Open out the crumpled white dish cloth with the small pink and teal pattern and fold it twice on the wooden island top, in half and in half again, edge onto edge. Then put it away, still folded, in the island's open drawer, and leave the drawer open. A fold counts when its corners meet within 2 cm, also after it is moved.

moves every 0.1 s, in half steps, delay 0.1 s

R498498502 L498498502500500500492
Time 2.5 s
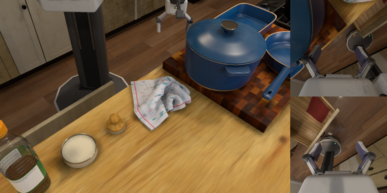C547 R344653400500600500400500499096e343564471 L525635462500600500400500500096e540554535

L489498495
L474500483500500500480
L453500467
L433500452500500500477
L423502437
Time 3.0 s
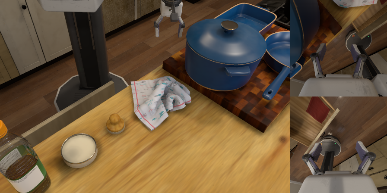C547 R344653400500600500400500499096e343564471 L517635455500600501400500500062e528545525

L422504427498500500491
L431508418498498502500
L446512409498492502500
L457514402498490502500
L465516397496490502495
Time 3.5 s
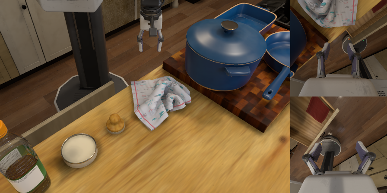C547 R344653400500600500400500499096e343564471 L501638434501600502400501495053e500541500

L469516398496490502500
L471516398498488502500
L471516398498488502500
L472518396496488502497
L474534408496492500500
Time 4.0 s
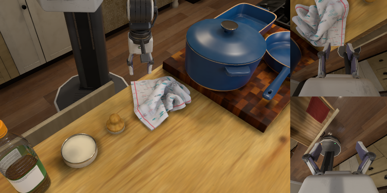C547 R344653400500600500400500499096e343564471 L493643407500600501401500486045e486556479

L480556427498494500500
L486564450
L491556469
L496534485
L498514498
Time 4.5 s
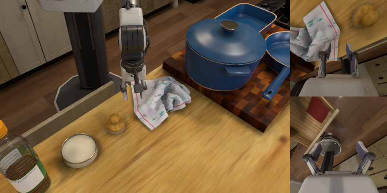C547 R344653399500600500400500499096e343563471 L490656394500600501401500483045e482573468

hold
hold
hold
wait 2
L500496504
L499494506
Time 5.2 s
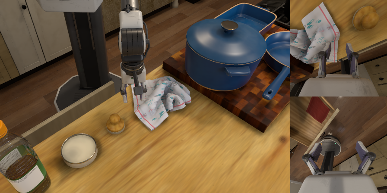C547 R344653400500600500400500499096e343564471 L490657394500600500401500483045e482573468

hold
L500498504
hold
hold
L503514510
L506530517
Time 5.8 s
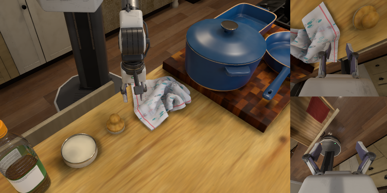C547 R344653400500600500400500499096e343564471 L490657395500600500401500483045e482572468

L508540519
L506540517
L503538512
L501528506
L500516504
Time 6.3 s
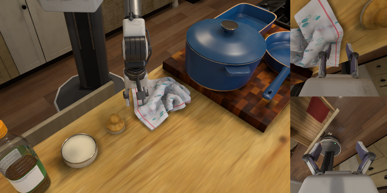C547 R344653400500600500400500499096e343564471 L491667398500600500401500483045e483575468

L500504502
hold
hold
L500504504
L500508502
L500508502
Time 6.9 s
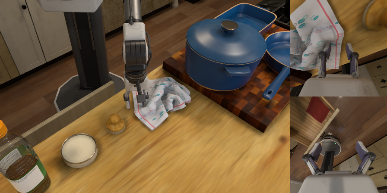C547 R344653400500600500400500499096e343564471 L491669398500600500401500483045e484576467

hold
hold
L502500504500500500489
L506498505500500500478
L509498505
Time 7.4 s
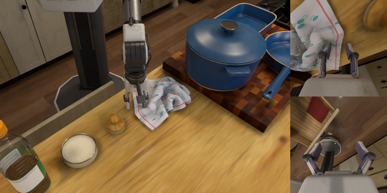C547 R344653400500600500400500499096e343564471 L492669398501600500401501483024e484576467

L509500505500500502490
L511500505500500502490
L511500505500500500493
L511500505500500500494
L511498505
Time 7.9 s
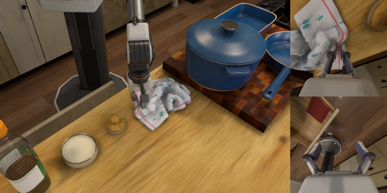C547 R344653400500600500400500499096e343564471 L495669398500600500401500483007e486576468

L509498505
hold
hold
hold
L501478506
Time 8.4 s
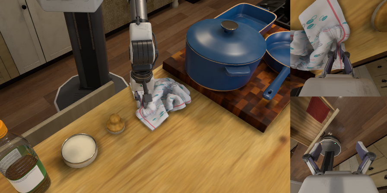C547 R344653400500600500400500499096e343564471 L496669399500600500401500483007e487576468

L505454509
L505434511
L505424513
L500416514500506500500
L496410518500512502500
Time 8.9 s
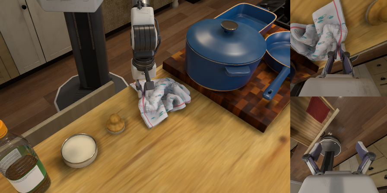C547 R344653400500600500400500499096e343563471 L497651401500600500401499486007e488566473

L487400523502518502500
L483392528502524504500
L478388532504526504500
L478384534504528504500
L478386532504528504500
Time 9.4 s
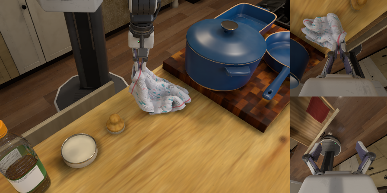C547 R344653400500600500400500499096e343564471 L494626407497600501400497504007e487551483

L476388534501530506500
L469402543503532506500
L460418550503534506500
L456446553503536506500
L454470553503540508500
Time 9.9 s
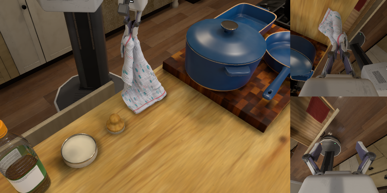C547 R344653400500600500400500499096e343564471 L486604418493600504406492532007e483540494

L453490555503540508500
L449498557503540508500
L449504559503540506500
L451504559503538506500
L460504548503532506500
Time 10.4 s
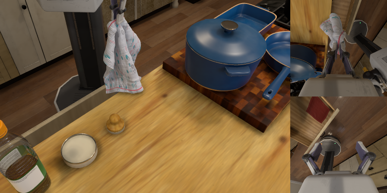C547 R344653400500600500400500499096e343564471 L474604431489599509422486562006e477532504

L470504535503524506490
L484502518
hold
L500500504
L500500504
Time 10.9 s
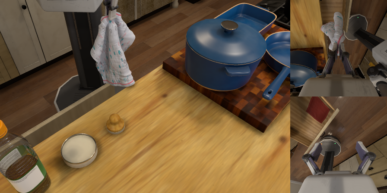C547 R344653400500600500400500499096e343564471 L470604436488599512430483569004e475530506

R500498504
hold
hold
hold
L500518502500502500500
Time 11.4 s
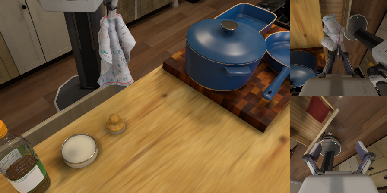C547 R344653400500600500400500499096e343564471 L470604436488598512430483569004e475530506

L500542502
L502570502
L502590500
L502604500
L500606500
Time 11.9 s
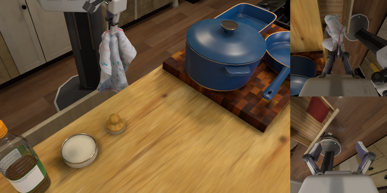C547 R344653400500600500400500499096e343564471 L470623435488598513430482569004e476534500

L502606502
L504606498
L518590486494500497500
L534570470493500493500
L549542455489500491500
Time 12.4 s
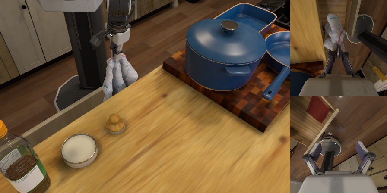C547 R344653400500600500400500499096e343564471 L474648432489599511430485570004e480544488

L556522448487500486500
L559508444485500486500
L559506444487500486500
L561508445489500489500
L561514443
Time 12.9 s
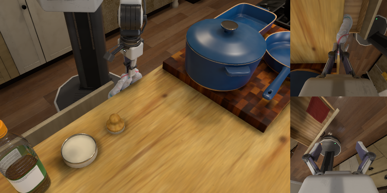C547 R344653400500600500400500499096e343564471 L490653416499600502429498571004e486553482

L559518444494500495500
L559520444
L560518447491500491500
L560516447487500486500
L560514447484500482500
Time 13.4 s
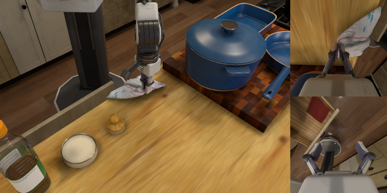C547 R344653400500600500400500499096e343564471 L503658403503600497429504571004e492566474

L562514447482500482500
L562514447480500484500
L560512448481498486500
L558508450481498490500
L558506452483500492500
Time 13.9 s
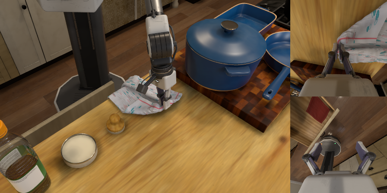C547 R344653400500600500400500499096e343563471 L520663388514597482430523568004e496577470

L556504452482500496500
L554504454482498496500
L549502459482498496500
L540500468486500496500
L522496482
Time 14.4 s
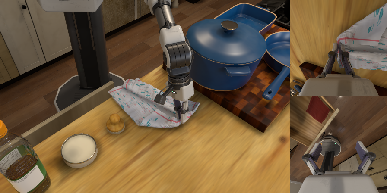C547 R344653400500600500400500499096e343563471 L532665378516595472430531565004e500591467

L507496495494500499500
L498494502
hold
hold
hold
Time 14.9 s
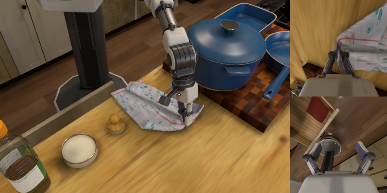C547 R344653400500600500400500499096e343563471 L533665377516594470431532564004e500593467

hold
hold
L496496504
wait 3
L497496506500500498511
hold
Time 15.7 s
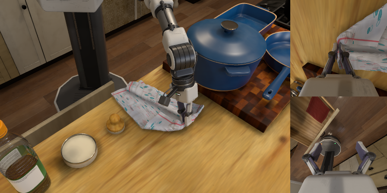C547 R344653400500600500400500499096e343563471 L533665377516594470431532564004e500593467

hold
hold
L498496504500500500515
hold
hold
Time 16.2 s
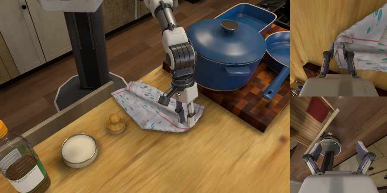C547 R344653400500600500400500499096e343563471 L533664377516594470431532564030e500593466

hold
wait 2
L497486508
L497468508
L488452513500498500500
L478448520502494502500
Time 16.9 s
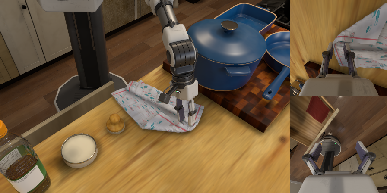C547 R344653400500600500400500499096e343563471 L532660377516594470430532564030e500588468

L454458529506488505500
L427480538509482509500
L406496546513476514500
L400502549515472514500
L398502551517472514500
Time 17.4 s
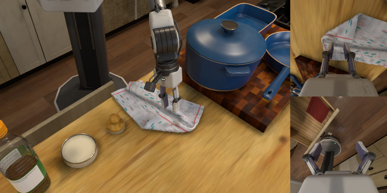C547 R344653400500600500400500499096e343564471 L515655386513597480418522553030e493573471

L398504551517472514500
L397504553514472516500
L398504551514472516500
L404506547515474514500
L413508542515476514500
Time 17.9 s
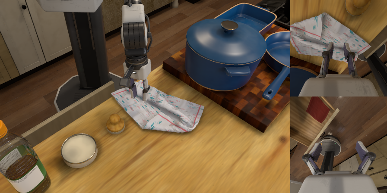C547 R344653400500600500400500499096e343564471 L490656399505600494406507534030e481565472

L432516534511482511500
L457528523507488507500
L478538514504494504500
L491542505
L496540498
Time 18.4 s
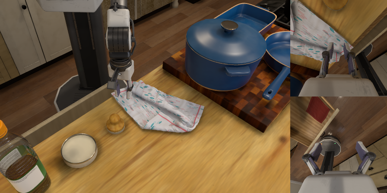C547 R344653400500600500400500499096e343564471 L480664404500600500403501525030e476566471

L495534489
L491522477
L486510466
L487490470
L492472483
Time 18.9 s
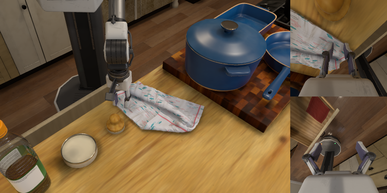C547 R344653400500600500400500499096e343563471 L477668397500600500403500525030e474574467

L502448498
L511428507500496500500
L517430512500488500500
L517454510500476500500
L519478508500466500503
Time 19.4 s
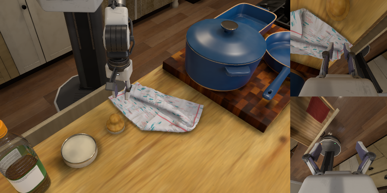C547 R344653400500600500400500499096e343563471 L480654398500600500401500517030e476567470

L521490508500460500500
L523492511500460500500
L525492513500462500500
L529492513500462500500
L529492513500462500500
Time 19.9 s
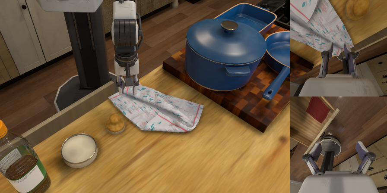C547 R344653400500600500400500499096e343563471 L486652400500600500401500483033e480565472

L527494513500462500503
L527494513500462500500
L527492513500462500500
L527492513500462500500
L527494513500462498500
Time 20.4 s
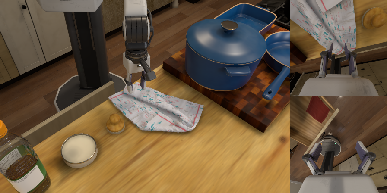C547 R344653400500600500400500499096e343564471 L493651402499600500413499451036e486563474

L527494513500462498500
L527494513500462500500
L527492513500462500503
L527492513500462500500
L527492513500462500500
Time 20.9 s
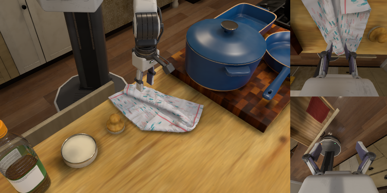C547 R344653400500600500400500499096e343564471 L500650405500600500434500425039e491562477

L527498513500464500500
L529504513500466498500
L531512514500476498500
L532522516500488500500
L527522513
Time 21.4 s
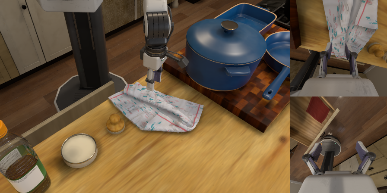C547 R344653400500600500400500499096e343564471 L509653408500600500454500411039e497562478

L513512508
hold
hold
hold
hold
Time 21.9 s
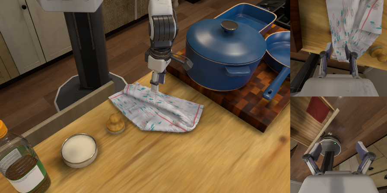C547 R344653400500600500400500499096e343564471 L510654408500600500454500411039e498563478

L503510508
L506526517
L511538523
L511542525
L511540523
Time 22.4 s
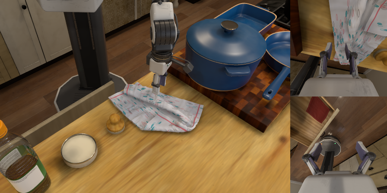C547 R344653400500600500400500499096e343564471 L512661412500600500454500411039e501565479

L508536519
L503530510
L499524506500500498491
L496514502
L496504498500500500482
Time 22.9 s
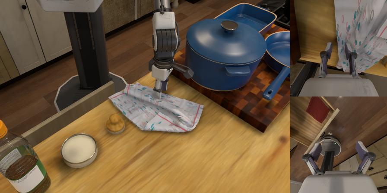C547 R344653400500600500400500499096e343564471 L513668413500600499454500411028e503567478

L496504496
L496504496502500500489
L495502493
L493502493500500498495
L493502493500500498495
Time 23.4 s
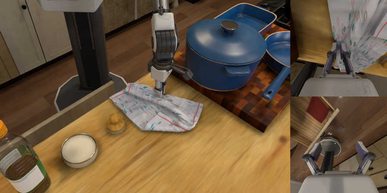C547 R344653400500600500400500499096e343564471 L512668411500600500454500411003e501569476

L495502493
L494502495
L496500498
hold
hold
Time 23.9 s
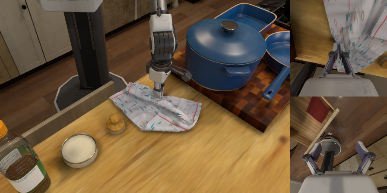C547 R344653400500600500400500499096e343564471 L512668410500600500454500411003e500569475

L504484504
L509468509
L517464514503506494500
L520472518505512489500
L522482521508518481500
L524492521511524477500
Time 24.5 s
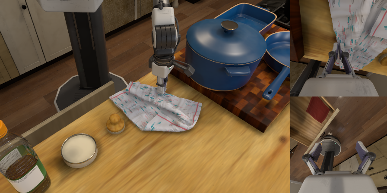C547 R344653400500600500400500499096e343564471 L516662413507600502448506415003e501565478

L526498521513526473500
L528502523513526473500
L524504521511522477500
L522506521508518481500
L524512521506514485500
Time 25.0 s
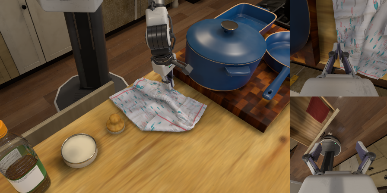C547 R344653400500600500400500499096e343564471 L522663417527596508436524427003e499565478

L524516521505510489513
L517510514503506492500
hold
hold
L498498504500500500516
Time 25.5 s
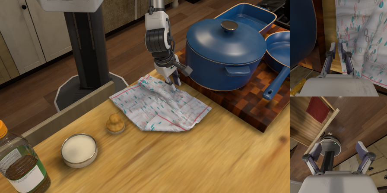C547 R344653400500600500400500499096e343564471 L527666420534594508433530432016e500565478

L498498504
hold
L498496502
hold
hold
L498494502
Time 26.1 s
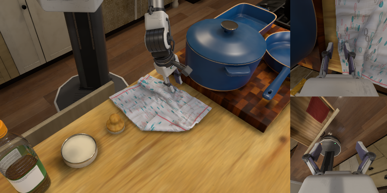C547 R344653400500600500400500499096e343564471 L526665420534594509433530432032e500565478

L494478501
L488460499
L482444496
L479436494
L479438494
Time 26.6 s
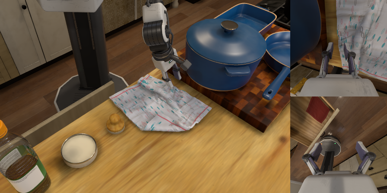C547 R344653400500600500400500499096e343564471 L523654419534594508433530432032e497560480

L484450496
L490468499
hold
hold
hold
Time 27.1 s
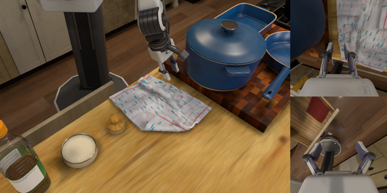C547 R344653400500600500400500499096e343564471 L521649418534594509433530432032e495557482

hold
L497500506500506502500
L493500509502514504500
L488502513501524506500
L486504515503532508497
L484506516505536511500
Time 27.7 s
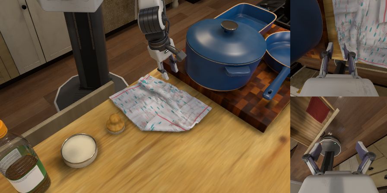C547 R344653400500600500400500499096e343564471 L520650420531595505422528444031e497555484

L484504516505538513500
L484504516505540513500
L484506518505540513500
L484506518503538512500
L484506518503536512500
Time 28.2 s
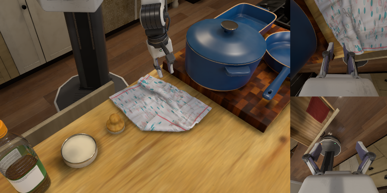C547 R344653400500600500400500499096e343564471 L516652423522598500406521475029e501552488

L484504518505538511500
L482504516505538511497
L482504516505538513500
L484506516505538513500
L486506517505538513500
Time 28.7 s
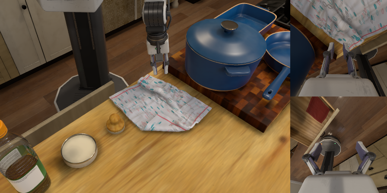C547 R344653400500600500400500499096e343564471 L512653427511599498401511508026e504551491

L486508517505538511500
L486508515503538510500
L488510513503536510500
L488512513503528510500
L490518513503518506500
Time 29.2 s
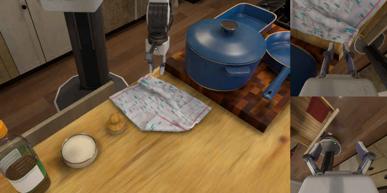C547 R344653400500600500400500499096e343564471 L509656430501600499408501539026e508552492

L491530509
L493540507
L495546506
L501542506
L516530516
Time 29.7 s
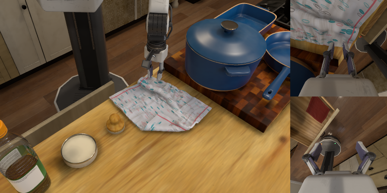C547 R344653400500600500400500499096e343564471 L508667431500600500409500542026e508557488

L533512526
L541502533
L539496531
L522482519
L502462502
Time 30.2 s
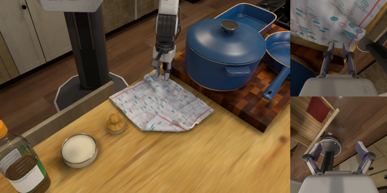C547 R344653400500600500400500499096e343564471 L517667437500600500409500542026e518558495

L484436484
L475426469500498498500
L464444444500494500500
L455474422500490500500
L450498408500488500500
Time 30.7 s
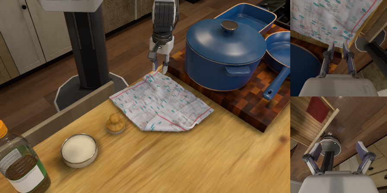C547 R344653400500600500400500499096e343564471 L509654424501600501407500537026e506553490

L448506406500488500503
L448506406498488502500
L450506410498488502500
L455508418498490502500
L462514429498490500500
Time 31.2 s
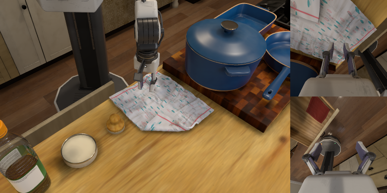C547 R344653400500600500400500499096e343563471 L498656403500600501404500529029e489566473

L473526451
L485536474
L493542491
L498542500
L494536495
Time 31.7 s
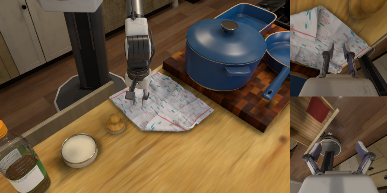C547 R344653400500600500400500499096e343563471 L494665395500600501403500526029e484576467

L487528488
L478514479
L476502477
L485486486
L498470500
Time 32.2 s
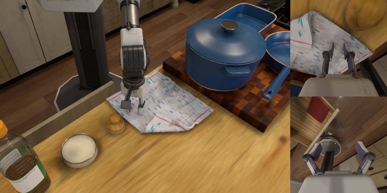C547 R344653400500600500400500499096e343564471 L490668391501600500403500526029e481583464

L515450514
L528438521
L541442527
L551454530
L549470528500498500500
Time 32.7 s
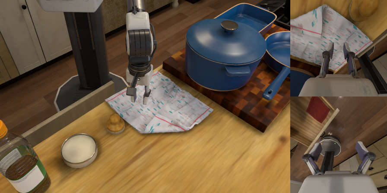C547 R344653400500600500400500499096e343563471 L497655395500600500403500526029e487573469

L538480520
L519488512
hold
hold
hold
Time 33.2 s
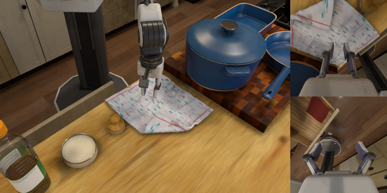C547 R344653400500600500400500499096e343564471 L503653397500600500403500525029e490570471

L502500502494498499500
L508504503486494498500
L512508503476490495500
L516510504470488495500
L514510504468488494500
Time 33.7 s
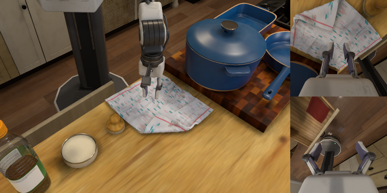C547 R344653400500600500400500499096e343563471 L505655397503599486402506519029e493565475

L512514503472488495500
L506528501482494496500
L504544500
L503546492
L504536478
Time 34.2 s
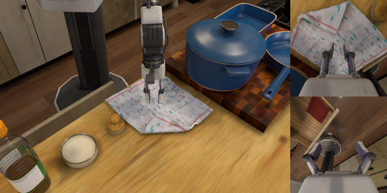C547 R344653400500600500400500499096e343564471 L507663396506596473401510513029e496565476

L505520460
L504504446498500500500
L505496434492498499500
L506494428486498496500
L507494424480498496500
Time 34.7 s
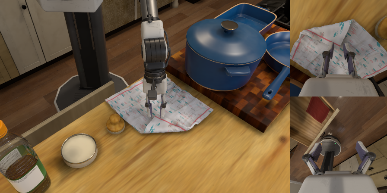C547 R344653400500600500400500499096e343563471 L509666382507595470401511512029e492578468

L507492420474498495500
L509492419472498495500
L509488423475498493500
L504468444479498494500
L501444474484500496503
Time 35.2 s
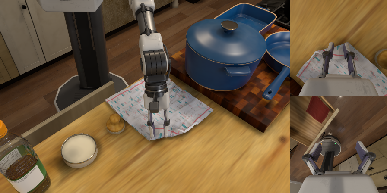C547 R344653399500600500400500499096e343563471 L511662361512587451402517507029e489592463

L490436517494508497500
L480446554508516497500
L471466579519524496500
L468484587525530497504
L468494589527532497500
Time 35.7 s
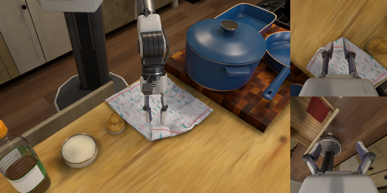C547 R344653400500600500400500499096e343563471 L506652374507590457405519524036e490573470

L466496589527532497500
L466494591528532497503
L465494593528532497505
L466494591528532497500
L466494589528532497500
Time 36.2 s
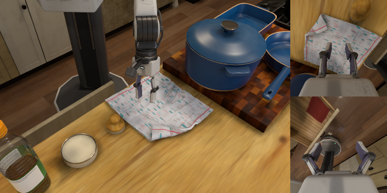C547 R344653400500600500400500499096e343564471 L498652396501597477416513552041e490560478

L466494589528532497500
L468496589527532497504
L468504589524528499500
L470512583522524499500
L476524566514514500500
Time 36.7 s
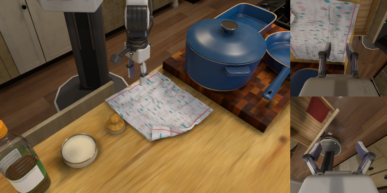C547 R344653400500600500400500499096e343564471 L491652417500600497432502573045e488551484

L483532546
L491524525504502500500
hold
hold
hold
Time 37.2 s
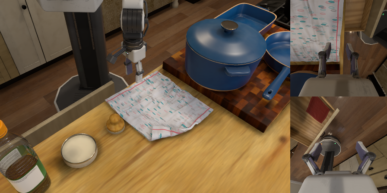C547 R344653400500600500400500499096e343564471 L489657423500600500434500575045e487551484

L506498483496506498500
L517498460493512495500
L528498431487520492500
L536498410483526492500
L542496398481528490500
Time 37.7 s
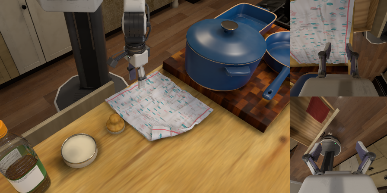C547 R344653400500600500400500499096e343564471 L493657410503600493444508583045e487557479

L542496394479530488500
L542496394479530488500
L540496396479530490500
L534504409481526490500
L528516429485520492500
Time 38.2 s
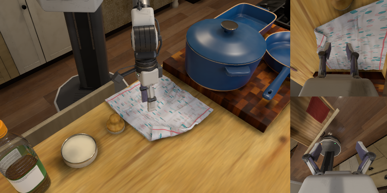C547 R344653400500600500400500499096e343563471 L503657383508597476468525591045e488573469

L517530454489512495500
L510540469490504497500
L507534471488500497500
L510522463485500494500
L513506453479500492500
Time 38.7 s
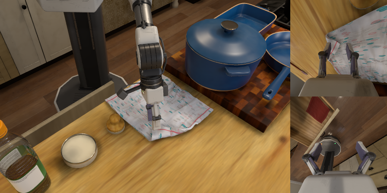C547 R344653400500600500400500499096e343563471 L507665373510594467474534590045e488587464

L514498449473500491500
L516492445469500490500
L518490444465500490500
L519492442461500490500
L516488445463500490500
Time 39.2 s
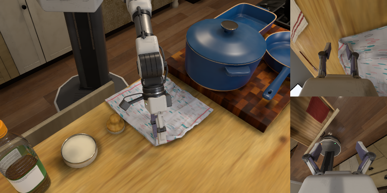C547 R344653400500600500400500499096e343563471 L511664358516581444477558578045e488594462

L510474463473500491500
L504454484
L497440510496500500500
L493440527506498503500
L489454545517492506500
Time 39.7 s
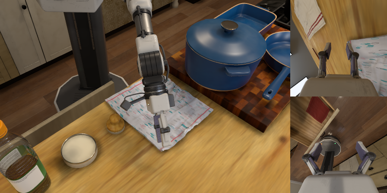C547 R344653400500600500400500499096e343563471 L513654354519574436479567571045e488589464

L483472558527488511500
L480484568533484514500
L479488574535482514500
L481490576535482514500
L481490574533484514500
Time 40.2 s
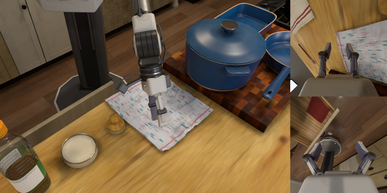C547 R344653400500600500400500499096e343564471 L509649370517590459463544582045e487577468

L485492563527488511500
L489496545519490508500
L493498527511494505500
hold
L499498506502500500500
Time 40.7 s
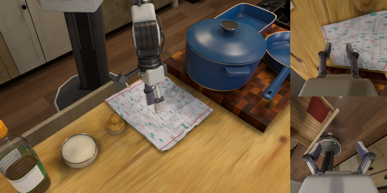C547 R344653400500600500400500499096e343564471 L506648379514595474455530584045e487573469

L500498504
hold
L495498511502498500500
L487500529506496503500
L478498552509492505500
L467496575511488509500
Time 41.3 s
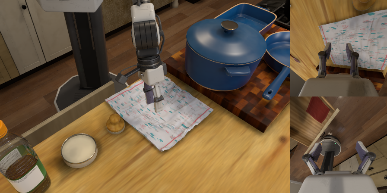C547 R344653400500600500400500499096e343563471 L505649382513596477453527584045e487569471

L462496590515486512500
L457498598519484514500
L456498600520482514500
L456498600519482512500
L459508598517484512500
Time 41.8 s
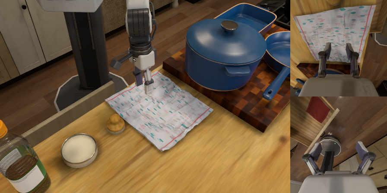C547 R344653400500600500400500499096e343564471 L496649405506599491440511579045e487554481

L462522588515488510500
L470534569511492507500
L481540546
L491530525
L497514512
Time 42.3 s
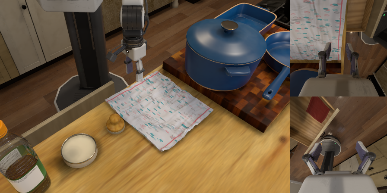C547 R344653400500600500400500499096e343564471 L489656422501600499434501575045e487551484

L498502504
hold
hold
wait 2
L502498502
L502500502
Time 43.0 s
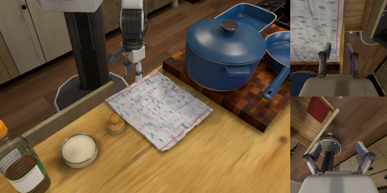C547 R344653400500600500400500499096e343564471 L488657422500600500434500575045e487551484

hold
hold
hold
L500514502
L500532502
L500546502
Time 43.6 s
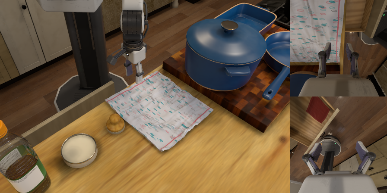C547 R344653400500600500400500499096e343564471 L489660422500600500434500575045e487553482

L500546502
L500540504
L502528504500500500489
L502514502
L504502496500500500479
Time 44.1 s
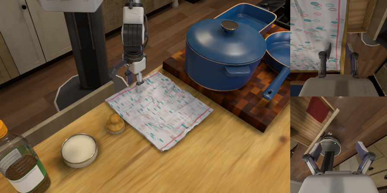C547 R344653400500600500400500499096e343564471 L489669422500600500434500575034e488558478

L504502496
L507502495500500500490
L507502493500500500490
L509500495500500500493
L509500493500500500494
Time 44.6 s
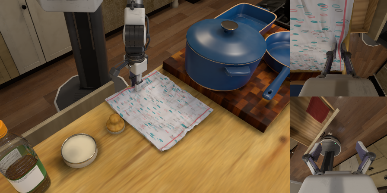C547 R344653400500600500400500499096e343564471 L491669420500600500434501575006e488559478

L507500493
L505500494
L504500498
hold
hold
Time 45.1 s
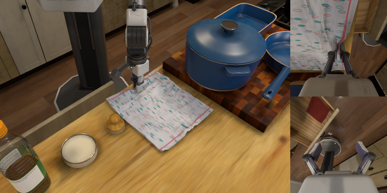C547 R344653400500600500400500499096e343564471 L492669419500600500434500575006e489560477

hold
L504482496
L511464491
L515448488
L518442486
L523438478498500498500
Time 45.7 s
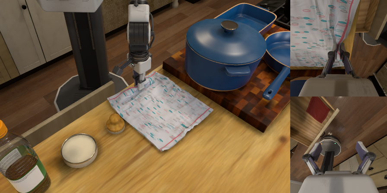C547 R344653400500600500400500499096e343564471 L494662417500600500434500575006e491557480

L529440473494500495500
L540442464491500493500
L549444455487500492500
L556454448483500490500
L561468443481500488500
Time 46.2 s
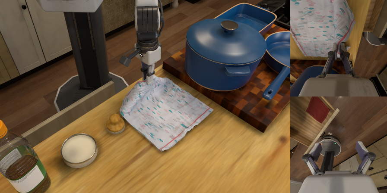C547 R344653400500600500400500499096e343564471 L506646406505599491434510574006e494556481

L563488439481498488500
L563506439481498488500
L559522444483500488500
L552530452487500490490
L545538459491500493500
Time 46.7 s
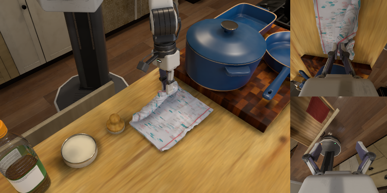C547 R344653400500600500400500499096e343564471 L520647392513597479435525572005e498567476

L541542462493500495500
L534544466493500495500
L527542471
L523540478
L518538482496500498500
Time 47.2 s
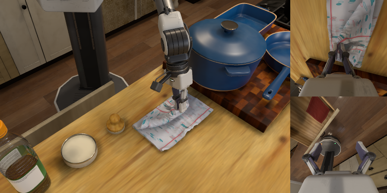C547 R344653400500600500400500499096e343563471 L529658382516595475436530571004e500584469

L516534486
L513530489498500498511
L507518495
hold
L498496504498500500500
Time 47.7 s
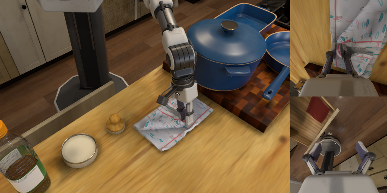C547 R344653400500600500400500499096e343563471 L533665378517595474436531570015e500594466

L497496506498500500515
hold
hold
hold
L497496506
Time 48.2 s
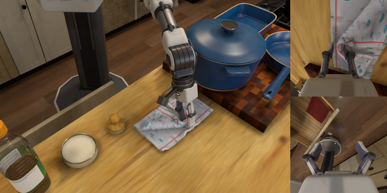C547 R344653400500600500400500499096e343563471 L533665378517595473436531570030e500593466

hold
L497492506
L497482506
L498468504
L498454504
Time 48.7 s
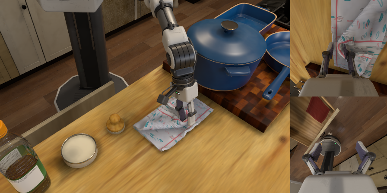C547 R344653400500600500400500499096e343563471 L533662378517595473436531570030e500591467

L495446506
L495448506
L497458506
L497476506
hold
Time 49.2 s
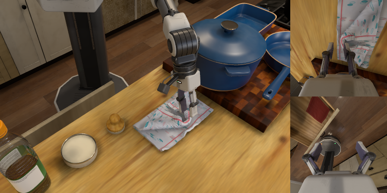C547 R344653400500600500400500499096e343563471 L533652378517595473436531570030e500587468

hold
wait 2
L497496506
L497496508
L495496507
hold
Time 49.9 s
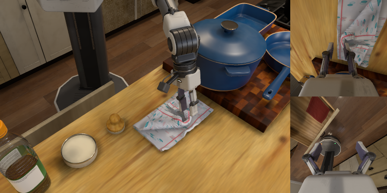C547 R344653400500600500400500499096e343563471 L533652379517595473436531570030e500586468

hold
L497498506
hold
L493498509500502500503
L484498516498510498500
L471500525496518496509
L456500535497528494500
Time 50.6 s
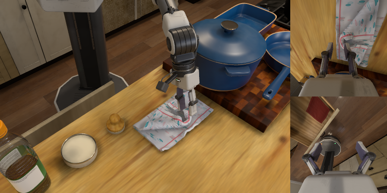C547 R344653400500600500400500499096e343563471 L531652380517595472439532573037e500579471

L443500542497534494507
L438502545495540493500
L441504544495538493506
L445506540495536493500
L454514533495530493500
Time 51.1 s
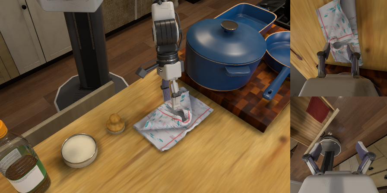C547 R344653400500600500400500499096e343564471 L517653390513592463466539586054e499563479

L469530521496520496500
L483540506496510498500
L495542489494502499500
L499530472494500499500
L501516454494500499500
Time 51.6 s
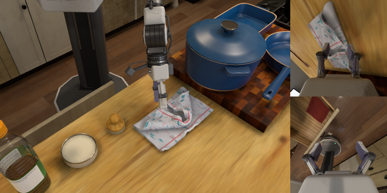C547 R344653400500600500400500499096e343564471 L512662391511590457478544587054e498566477

L501502440492500497500
L502496434490500497500
L502494432488500497500
L504494432486500496500
L502494430482500496500
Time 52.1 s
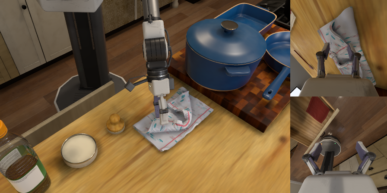C547 R344653400500600500400500499096e343563471 L513663375512587451479550584054e493578469

L502494430480500496500
L502492432479498494500
L502492432475498493500
L500482444477500493500
L502462464484500496500
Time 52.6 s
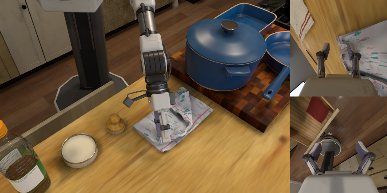C547 R344653400500600500400500499096e343563471 L513662357516577438481564574054e489592463

L499444490
L496438514500498502500
L494446534509492507497
L495464546517484514500
L492482551522476521495
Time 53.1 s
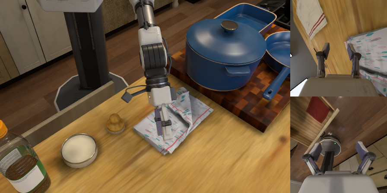C547 R344653400500600500400500499096e343563471 L513650357516577438477564573051e489583466

L491494557524474523500
L489496561524474523496
L489494563524474521500
L489494561526474521497
L489496561524476521500
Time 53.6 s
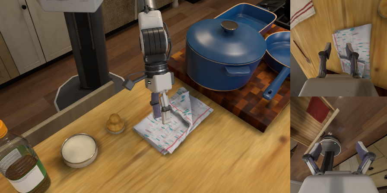C547 R344653400500600500400500499096e343563471 L511648371513590457451543576042e490575469

L490496553522478521500
L493496543518482516500
L495496530513488512500
hold
hold
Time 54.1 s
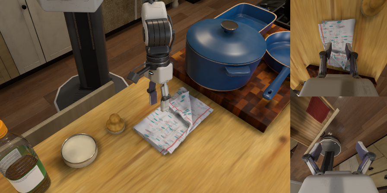C547 R344653400500600500400500499096e343564471 L510648381505596472435524572041e492572471

hold
hold
hold
L500498502
hold
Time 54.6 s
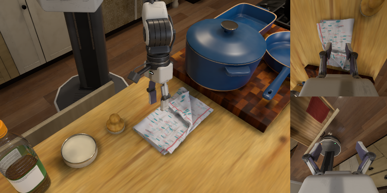C547 R344653400500600500400500499096e343563471 L510648381505596473435524572041e492573471

hold
L500498504
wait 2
L499500506500492500500
L499502510500484500497
L498504514502474500500
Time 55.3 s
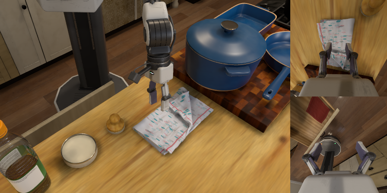C547 R344653400500600500400500499096e343563471 L510648381506596473431524568041e492573471

L498504516502468502500
L500506518502462502500
L500506520502462502500
L500508520504460502500
L500508520504460502497
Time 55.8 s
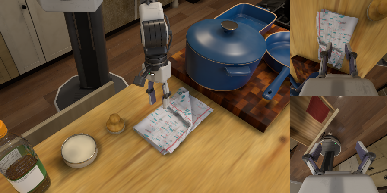C547 R344653400500600500400500499096e343564471 L510650384512597477414521547038e491571471

L500508518502460502500
L500506518502460502497
L500506520504460502500
L500508520504460502500
L500508520502460502500
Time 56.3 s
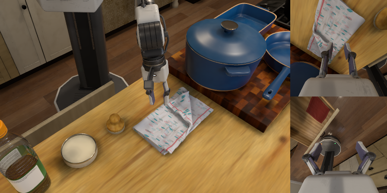C547 R344653400500600500400500499096e343564471 L511652388516598485403518514034e489572470

L500508520502460502500
L500506520504460502500
L500508518504460502497
L500508518502460502500
L498508516502462502496
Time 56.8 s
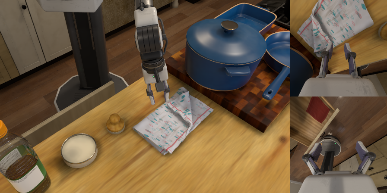C547 R344653400500600500400500499096e343564471 L511655393518598494404516477031e489573470

L498508514502464502500
L499510512502468502500
L501526512502480500500
L503540512
L515540508
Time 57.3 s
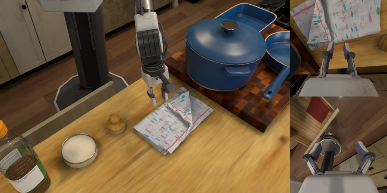C547 R344653400500600500400500499096e343564471 L511660395518598500411516456030e489577468

L532528506
L550512502
L562502503
L570496502498500496500
L574496502499498490500
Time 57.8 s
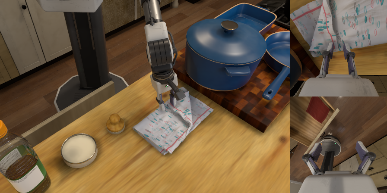C547 R344653400500600500400500499096e343563471 L522665395518598500411516456030e496583468

L578496503500498484500
L580494503500498482500
L582494503500500484500
L576488503500500484500
L550464504500500486500
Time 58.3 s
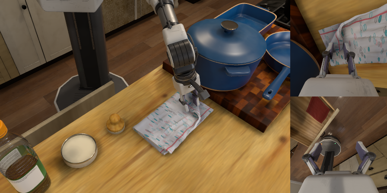C547 R344653400500600500400500499096e343563471 L543664395529596500414526456030e503592468

L510438501497498492506
L457430493492498501500
L415444486489496511511
L394458478484494516500
L396470478484494518503
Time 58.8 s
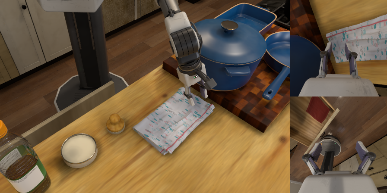C547 R344653400500600500400500499096e343564471 L537652392529596495415523452042e498580470

L414478480486496515500
L437484487491496511500
L464490496495498507500
hold
hold
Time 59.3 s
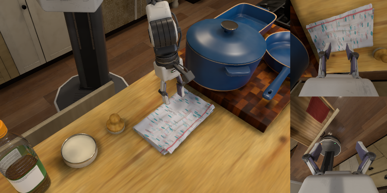C547 R344653400500600500400500499096e343564471 L521648388520597488415511448045e494574470

hold
L491498491494498499500
L479498475488496497500
L465498456481496494500
L458498441475494491497
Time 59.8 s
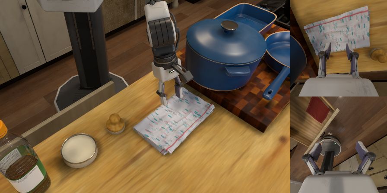C547 R344653400500600500400500499096e343563471 L517648383522596481416508446045e491575469

L451496432469492490500
L448498428467492490500
L451510434473494493500
L458524443481496494500
L470534460488498497500
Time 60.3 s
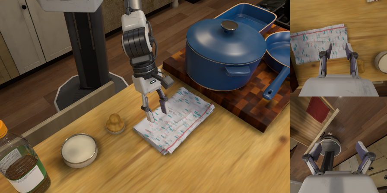C547 R344653400500600500400500499096e343563471 L506649367529588463420502440042e480584463

L481534476
L491520491
hold
hold
L499498508
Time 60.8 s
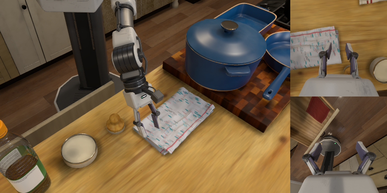C547 R344653400500600500400500499096e343563471 L503655362530587460420500439042e478592461

hold
hold
L501514506
L501532508
L501544508
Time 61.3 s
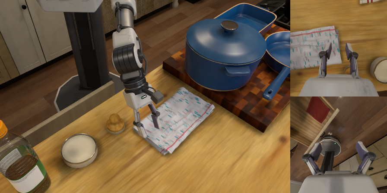C547 R344653400500600500400500499096e343563471 L503659362530587460420500439042e478593461

L501542508
L501536508
L501528508500500500489
L501514508
L503502510500500500483
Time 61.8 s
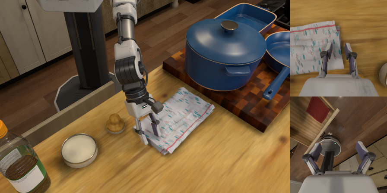C547 R344653400500600500400500499096e343563471 L504667362530587460420500440031e479597460

L503496512
L505496513498500500490
L507496513
L507498513500500500495
L507496513500500500495
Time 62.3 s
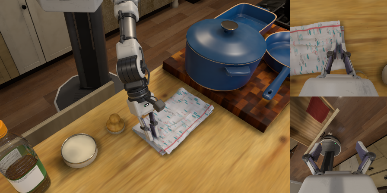C547 R344653400500600500400500499096e343563471 L505667364530586460420500440004e480594461

L507496513
L505496511
L503498508
hold
hold
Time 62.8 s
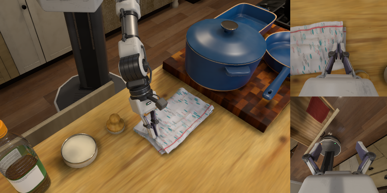C547 R344653400500600500400500499096e343563471 L507666366530586460420500440004e481592462

hold
L499482506
L499466508
L497458510500502500500
L491466511500504500500
L485486510500506500500
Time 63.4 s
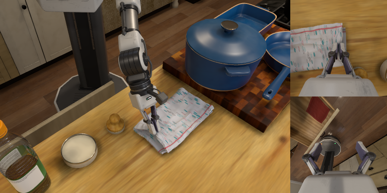C547 R344653400500600500400500499096e343563471 L506660366530586459420500441004e481586463

L479510510500508500500
L485524508
L493526505500502500511
L497516506
hold
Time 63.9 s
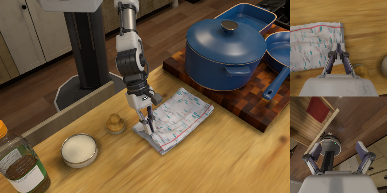C547 R344653400500600500400500499096e343563471 L503665367529586459418500443016e480586463

hold
L500496504500500500515
hold
hold
hold
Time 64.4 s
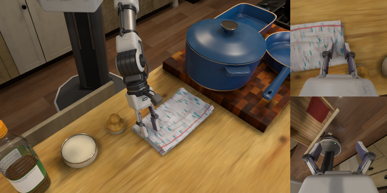C547 R344653400500600500400500499096e343563471 L503664367528587459418500443030e480586463

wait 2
L498494504500500500504
L498484502
L496472500500500500511
L496460498
L494454497500502500503
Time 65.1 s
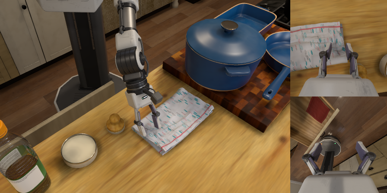C547 R344653400500600500400500499096e343563471 L503660367528587459418500443041e480584463

L496458498
L496466500
L498480500
L498490502
hold
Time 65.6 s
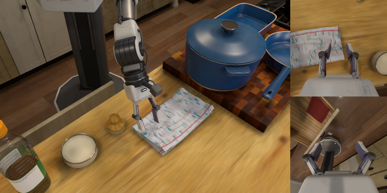C547 R344653400500600500400500499096e343563471 L502653365528587459417500444045e479583464

hold
L498512502498496496500
L496528500499492492503
L494544497501490488500
L494548495501488488500
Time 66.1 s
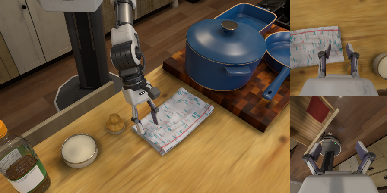C547 R344653400500600500400500499096e343563471 L502658365534585460420504441048e477588462

L494546495501490490500
L494538499499492492500
L498530504
L499522506498498498488
L501510508
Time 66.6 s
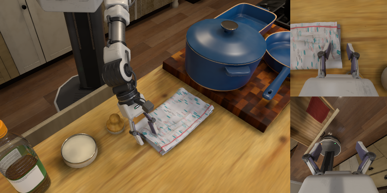C547 R344653400500600500400500499096e343563471 L501668363541583463424508436047e474598460

L503502510500500500477
L505502513
L507502513500500500490
L509502513500500500490
L510502515500500500492
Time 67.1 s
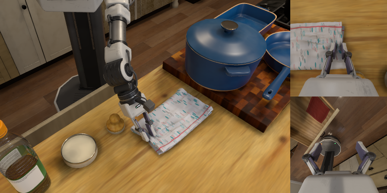C547 R344653400500600500400500499096e343564471 L503668365541583462424509436011e475595460

L510504515502500502493
L508502515
L509502513
L507502511500500500500
hold
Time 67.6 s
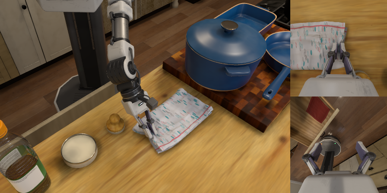C547 R344653400500600500400500499096e343564471 L504667367541583462424509436007e476592461

hold
hold
L507484511
L512466515
L518446520
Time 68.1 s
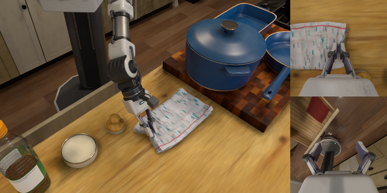C547 R344653399500600500400500499096e343564471 L506665368541583462424509436006e477588462

L519440526
L528434535504498498500
L537438545507494495500
L548444554509492493500
L555454561511492491500
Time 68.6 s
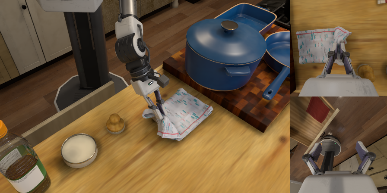C547 R344653400500600500400500499096e343563471 L515649378545583467426514434006e482573468

L563474568513492491500
L565496570513490491500
L561516565511490493500
L554528558509492493500
L546538552507496495500
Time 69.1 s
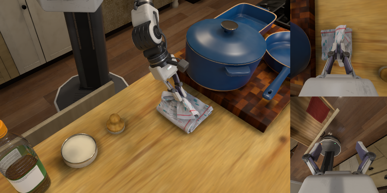C547 R344653400500600500400500499096e343564471 L529650392551583477431523431006e492566474

L541542547505496494500
L534542540
L526536533502498498500
L521532527
L518528522502500500509
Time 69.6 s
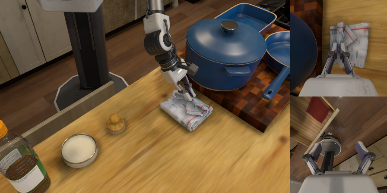C547 R344653400500600500400500499096e343564471 L538660401553582480433526431006e500568476

L508516515
L501504508
hold
L498496504500498498515
hold
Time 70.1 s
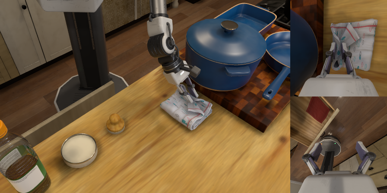C547 R344653400500600500400500499096e343564471 L539663402553582480433527431027e501569476

hold
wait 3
L500494502
L500484502
L498470502
L498456504
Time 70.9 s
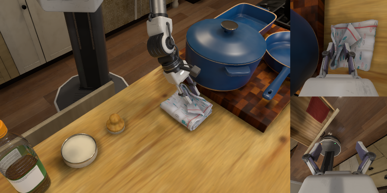C547 R344653400500600500400500499096e343564471 L540661402553582481433527431030e501568476

L498448504
L498452504
L498462504
L500478504500500500500
L500490502
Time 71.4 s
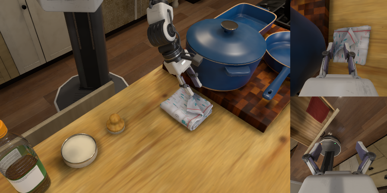C547 R344653400500600500400500499096e343564471 L539650402553582481433527431030e501563480

hold
hold
hold
L494498499498496504497
L493500495497490510495
L489502491496482516500
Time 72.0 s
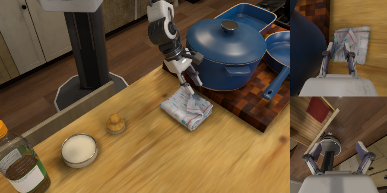C547 R344653400500600500400500499096e343564471 L539650402552583481434525429026e501563479

L485504486496476520496
L482504484495472524500
L480502482493472525496
L480502482493472525500
L482504482493472525497
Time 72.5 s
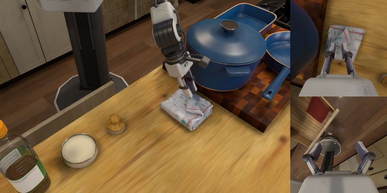C547 R344653400500600500400500499096e343564471 L535652397537592488450509414017e499570475

L482504482493472525500
L482504482493472525496
L480504482493470525500
L482504484493470525500
L484506484493472525500
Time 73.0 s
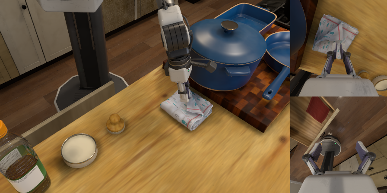C547 R344653400500600500400500499096e343563471 L531653391518598491473496404010e500579471

L485508486493474525497
L485514488496478520500
L487520492496484514500
L490534497497492508500
L498544502498496502500
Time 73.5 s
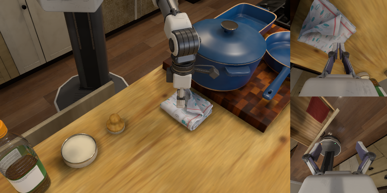C547 R344653400500600500400500499096e343563471 L528657388505599490491490401005e501588468

L515536508501498494500
L531522514502496486500
L546506517501492478500
L554500522503490474500
L560494525503490472500
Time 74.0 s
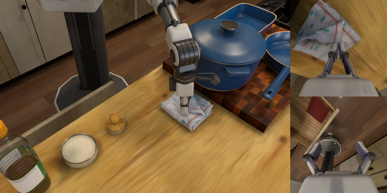C547 R344653400500600500400500499096e343563471 L535664389515598491494491401005e502591468

L560492523503490472500
L562488523503490470500
L558482521503490472500
L536462516502494480500
L511444509501496492506
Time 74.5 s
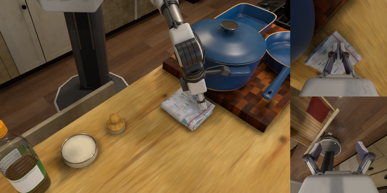C547 R344653400500600500400500499096e343564471 L551662394538593495501495400005e504590469

L489438507500496502500
L475448509499492510517
L465464510500486520500
L460478514499480526518
L456488515499476530500
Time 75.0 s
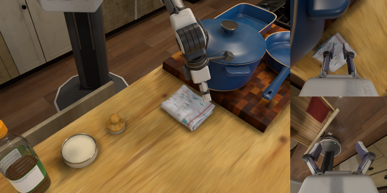C547 R344653400500600500400500499096e343564471 L546650395528596498511495401037e504585470

L454488515498474532516
L452488515498476532500
L456490515497478528509
L462492514498482522500
L473492511498486518500
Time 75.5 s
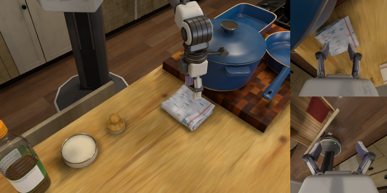C547 R344653400500600500400500499096e343564471 L536648397506600500530498405060e505582472

L483494508
hold
hold
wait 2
L497498506
L497498508
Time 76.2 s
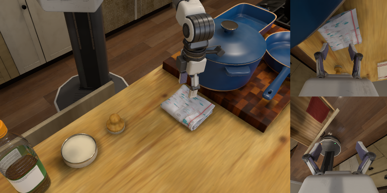C547 R344653400500600500400500499096e343564471 L534647398500600500534500406060e506582472

hold
hold
hold
L493498505498494498500
L491498509496488496503
L488496513495480493500
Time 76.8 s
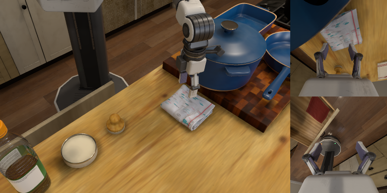C547 R344653400500600500400500499096e343564471 L533648399502600499538498408060e506579473

L486496515493474493506
L484496514491468491500
L482496514491466489503
L484498514491466489500
L484502514491468489500
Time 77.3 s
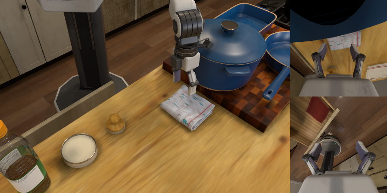C547 R344653400500600500400500499096e343564471 L530648401510599494558489419069e505568478

L480518520493474491500
L473532525496484496500
L475540523498492498500
L480536518
L489524511
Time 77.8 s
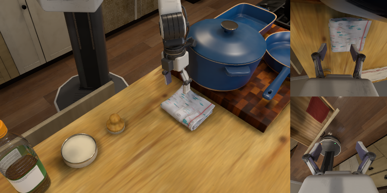C547 R344653400500600500400500499096e343564471 L525655406516598491570482431069e503564480

hold
L498498504
hold
hold
hold
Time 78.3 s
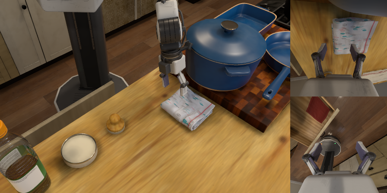C547 R344653400500600500400500499096e343564471 L524657406516598491570483431069e503564480

hold
L500498500
hold
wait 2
L498514502
L500530502
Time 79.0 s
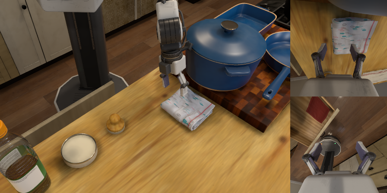C547 R344653400500600500400500499096e343564471 L525657406516598491570483431069e503565479

L500542500
L500542500
L500536502
L500526504500500500483
L502508500
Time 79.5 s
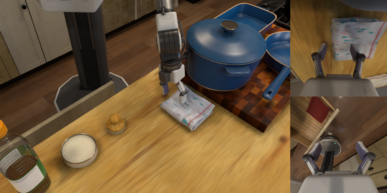C547 R344653400500600500400500499096e343564471 L525667405516598492570483431069e503571476

L504496496500500500469
L507492493
L509494491500500500490
L513496489498500500490
L513496489500500500490
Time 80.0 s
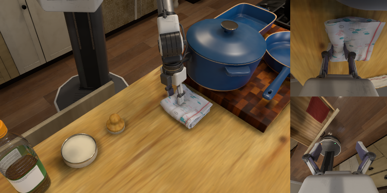C547 R344653400500600500400500499096e343564471 L527667403516598491570483431026e504573475

L513498489500500500490
L511498489500500500490
L509498493500500500492
L506498497500500500493
L502500498498500498493
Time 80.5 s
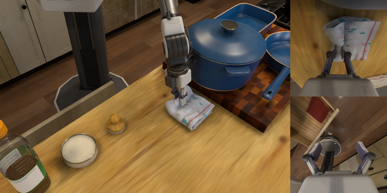C547 R344653400500600500400500499096e343564471 L530666400516598492570483431013e504577473

L500500502498500498494
L498498502500500500494
L500498502
hold
hold
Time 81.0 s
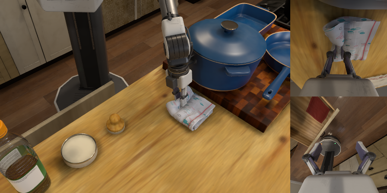C547 R344653400500600500400500499096e343564471 L531666400516598492570483431012e504577473

hold
L498480504
L498460504
L493442505500504500500
L489430505500508500500
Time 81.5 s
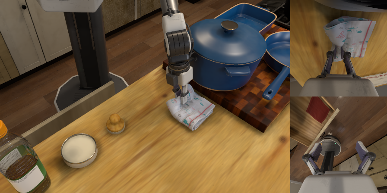C547 R344653400500600500400500499096e343564471 L530660400516598492570483430012e504573475

L475418507500520500500
L465412510500530500500
L454406513502538500500
L450408514502540500500
L442420516502542502500
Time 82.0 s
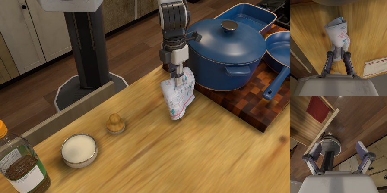C547 R344653400500600500400500499096e343564471 L520637403513598488547483414012e501558483

L436440517502542502500
L429460518502542502500
L424476517502540502500
L417490519502540502500
L413498520502542502500
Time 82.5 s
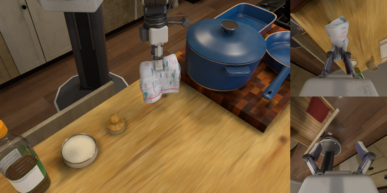C547 R344653400500600500400500499096e343564471 L504629406507599486519485403011e492548488

L411502520502542502500
L413502520502542502500
L413502520502542502500
L411502520500542504500
L411502520500542504500
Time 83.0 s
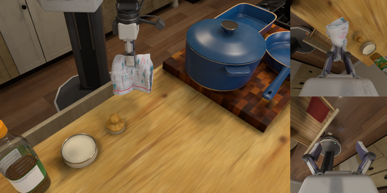C547 R344653400500600500400500499096e343564471 L483630411502599486484486402011e480542491

L411502520500542504500
L413502520502542502500
L413504520502542502500
L415506521502542504500
L419510521502542504500
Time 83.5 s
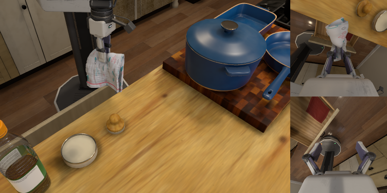C547 R344653400500600500400500499096e343564471 L461631416496599487452487413011e463539493

L429518518502542504500
L438530515502540504500
L446556512500528504500
L454580511500516502500
L471602509
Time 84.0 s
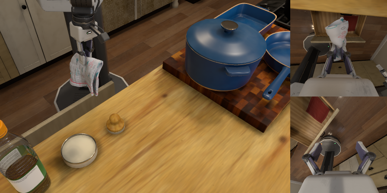C547 R344653400500600500400500499096e343564471 L446642420491599490431487429011e451543491

L487610505
L498616502
L502614502
L502612502
L502612502
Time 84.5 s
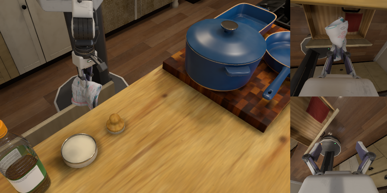C547 R344653400500600500400500499096e343564471 L444674420490599491431487429011e449557478

L500612502
L502612502
L502612502
L502612502
L502612500
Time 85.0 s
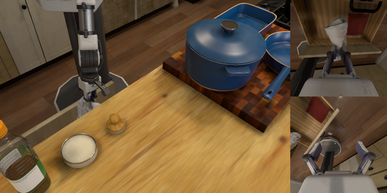C547 R344653400500600500400500499096e343564471 L444700420490599491431487429011e451578466

L504612500
L504614498
L506612499
L506612499
L504610496
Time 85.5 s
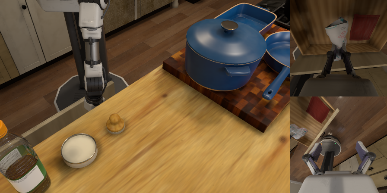C547 R344653400500600500400500499096e343563471 L445732419490599491431487429011e454604460

L504608498
L504604498
L504584498
L502560500
L502530500
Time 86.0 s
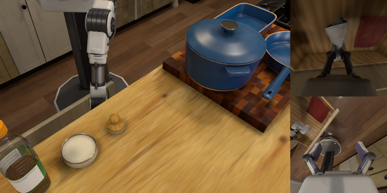C547 R344653400500600500400500499096e343563471 L446754418490599491431487429011e456629461

hold
hold
hold
hold
L500498502498504500500
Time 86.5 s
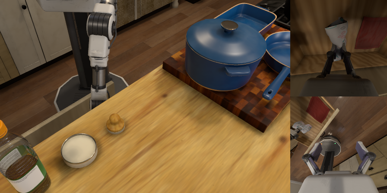C547 R344653400500600500400500499096e343564471 L446754418490599490431486429011e456630461

L502498500
hold
hold
hold
hold
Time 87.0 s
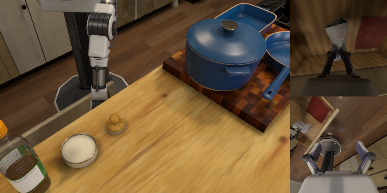C547 R344653400500600500400500499096e343564471 L446754418491599490430486430011e457630461

hold
hold
hold
hold
hold
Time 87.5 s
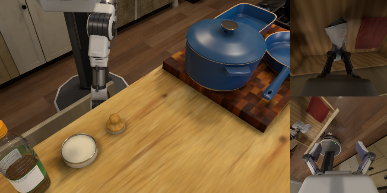C547 R344653400500600500400500499096e343564471 L446754418491599490430486430011e457630461

L500514502
L500534502
L505552507
L511556511
L520550522
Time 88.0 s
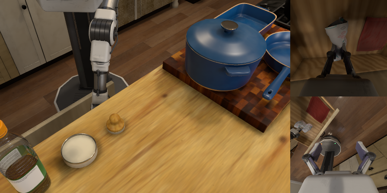C547 R344653400500600500400500499096e343564471 L447763419490599490430486430011e458641463

L527542529
L532538536
L532536536
L532536536
L530534534
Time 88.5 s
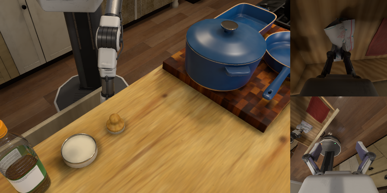C547 R344653400500600500400500499096e343564471 L455774426490599490430486430011e463649466

L529532531
L525526527
L523524527
L523524525
L523524525
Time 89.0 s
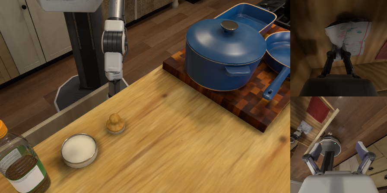C547 R344653400500600500400500499096e343564471 L462782433490599490430486430011e467655469

L520520522
L512512517
hold
hold
hold
hold
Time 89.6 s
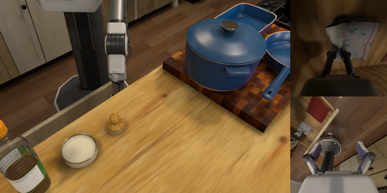C547 R344653400500600500400500499096e343564471 L464785436490599490430486430011e468658470

hold
hold
hold
L500496504500500500511
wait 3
L502496504500500500523
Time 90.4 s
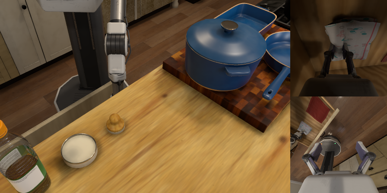C547 R344653400500600500400500499096e343564471 L464785436490599490430486430022e468657470

hold
hold
hold
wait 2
L500488504
L500470504
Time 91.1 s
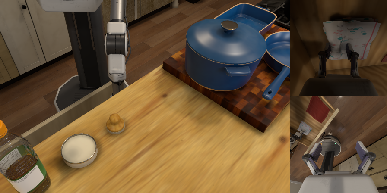C547 R344653400500600500400500499096e343564471 L464784436491599490430486430045e468657470

L500452502
L500440504
L499434506
L497430506
L493426505500500500515
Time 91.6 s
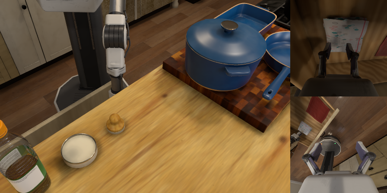C547 R344653400500600500400500499096e343564471 L463769435491599490430486430045e468641463

L484414502
L476402501500500500528
L472394501
L472390501502500502518
L470392501
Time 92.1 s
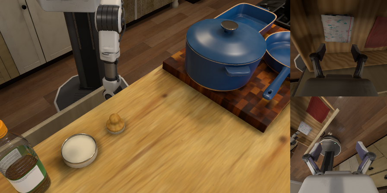C547 R344653400500600500400500499096e343564471 L458746433491599490430486430086e464616459

L473404503500500500510
L477424503
L485450506
L493476507
hold
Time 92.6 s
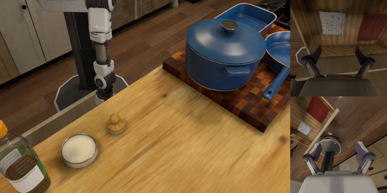C547 R344653400500600500400500499096e343564471 L453730432491599489430486429096e459600460

hold
hold
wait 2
L499498508
L499500510
hold
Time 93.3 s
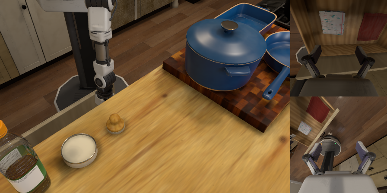C547 R344653400500600500400500499096e343564471 L453730432491599490430486429096e459600460

hold
hold
hold
hold
hold
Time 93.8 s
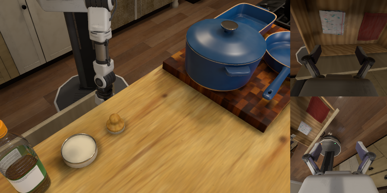C547 R344653400500600500400500499096e343564471 L453730432491599490430486430096e459600460

hold
hold
hold
hold
hold
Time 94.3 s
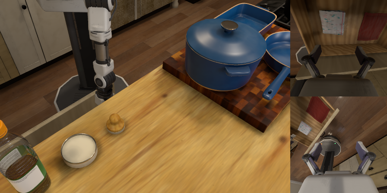C547 R344653400500600500400500499096e343564471 L453730432491599490430486430096e459600460

done
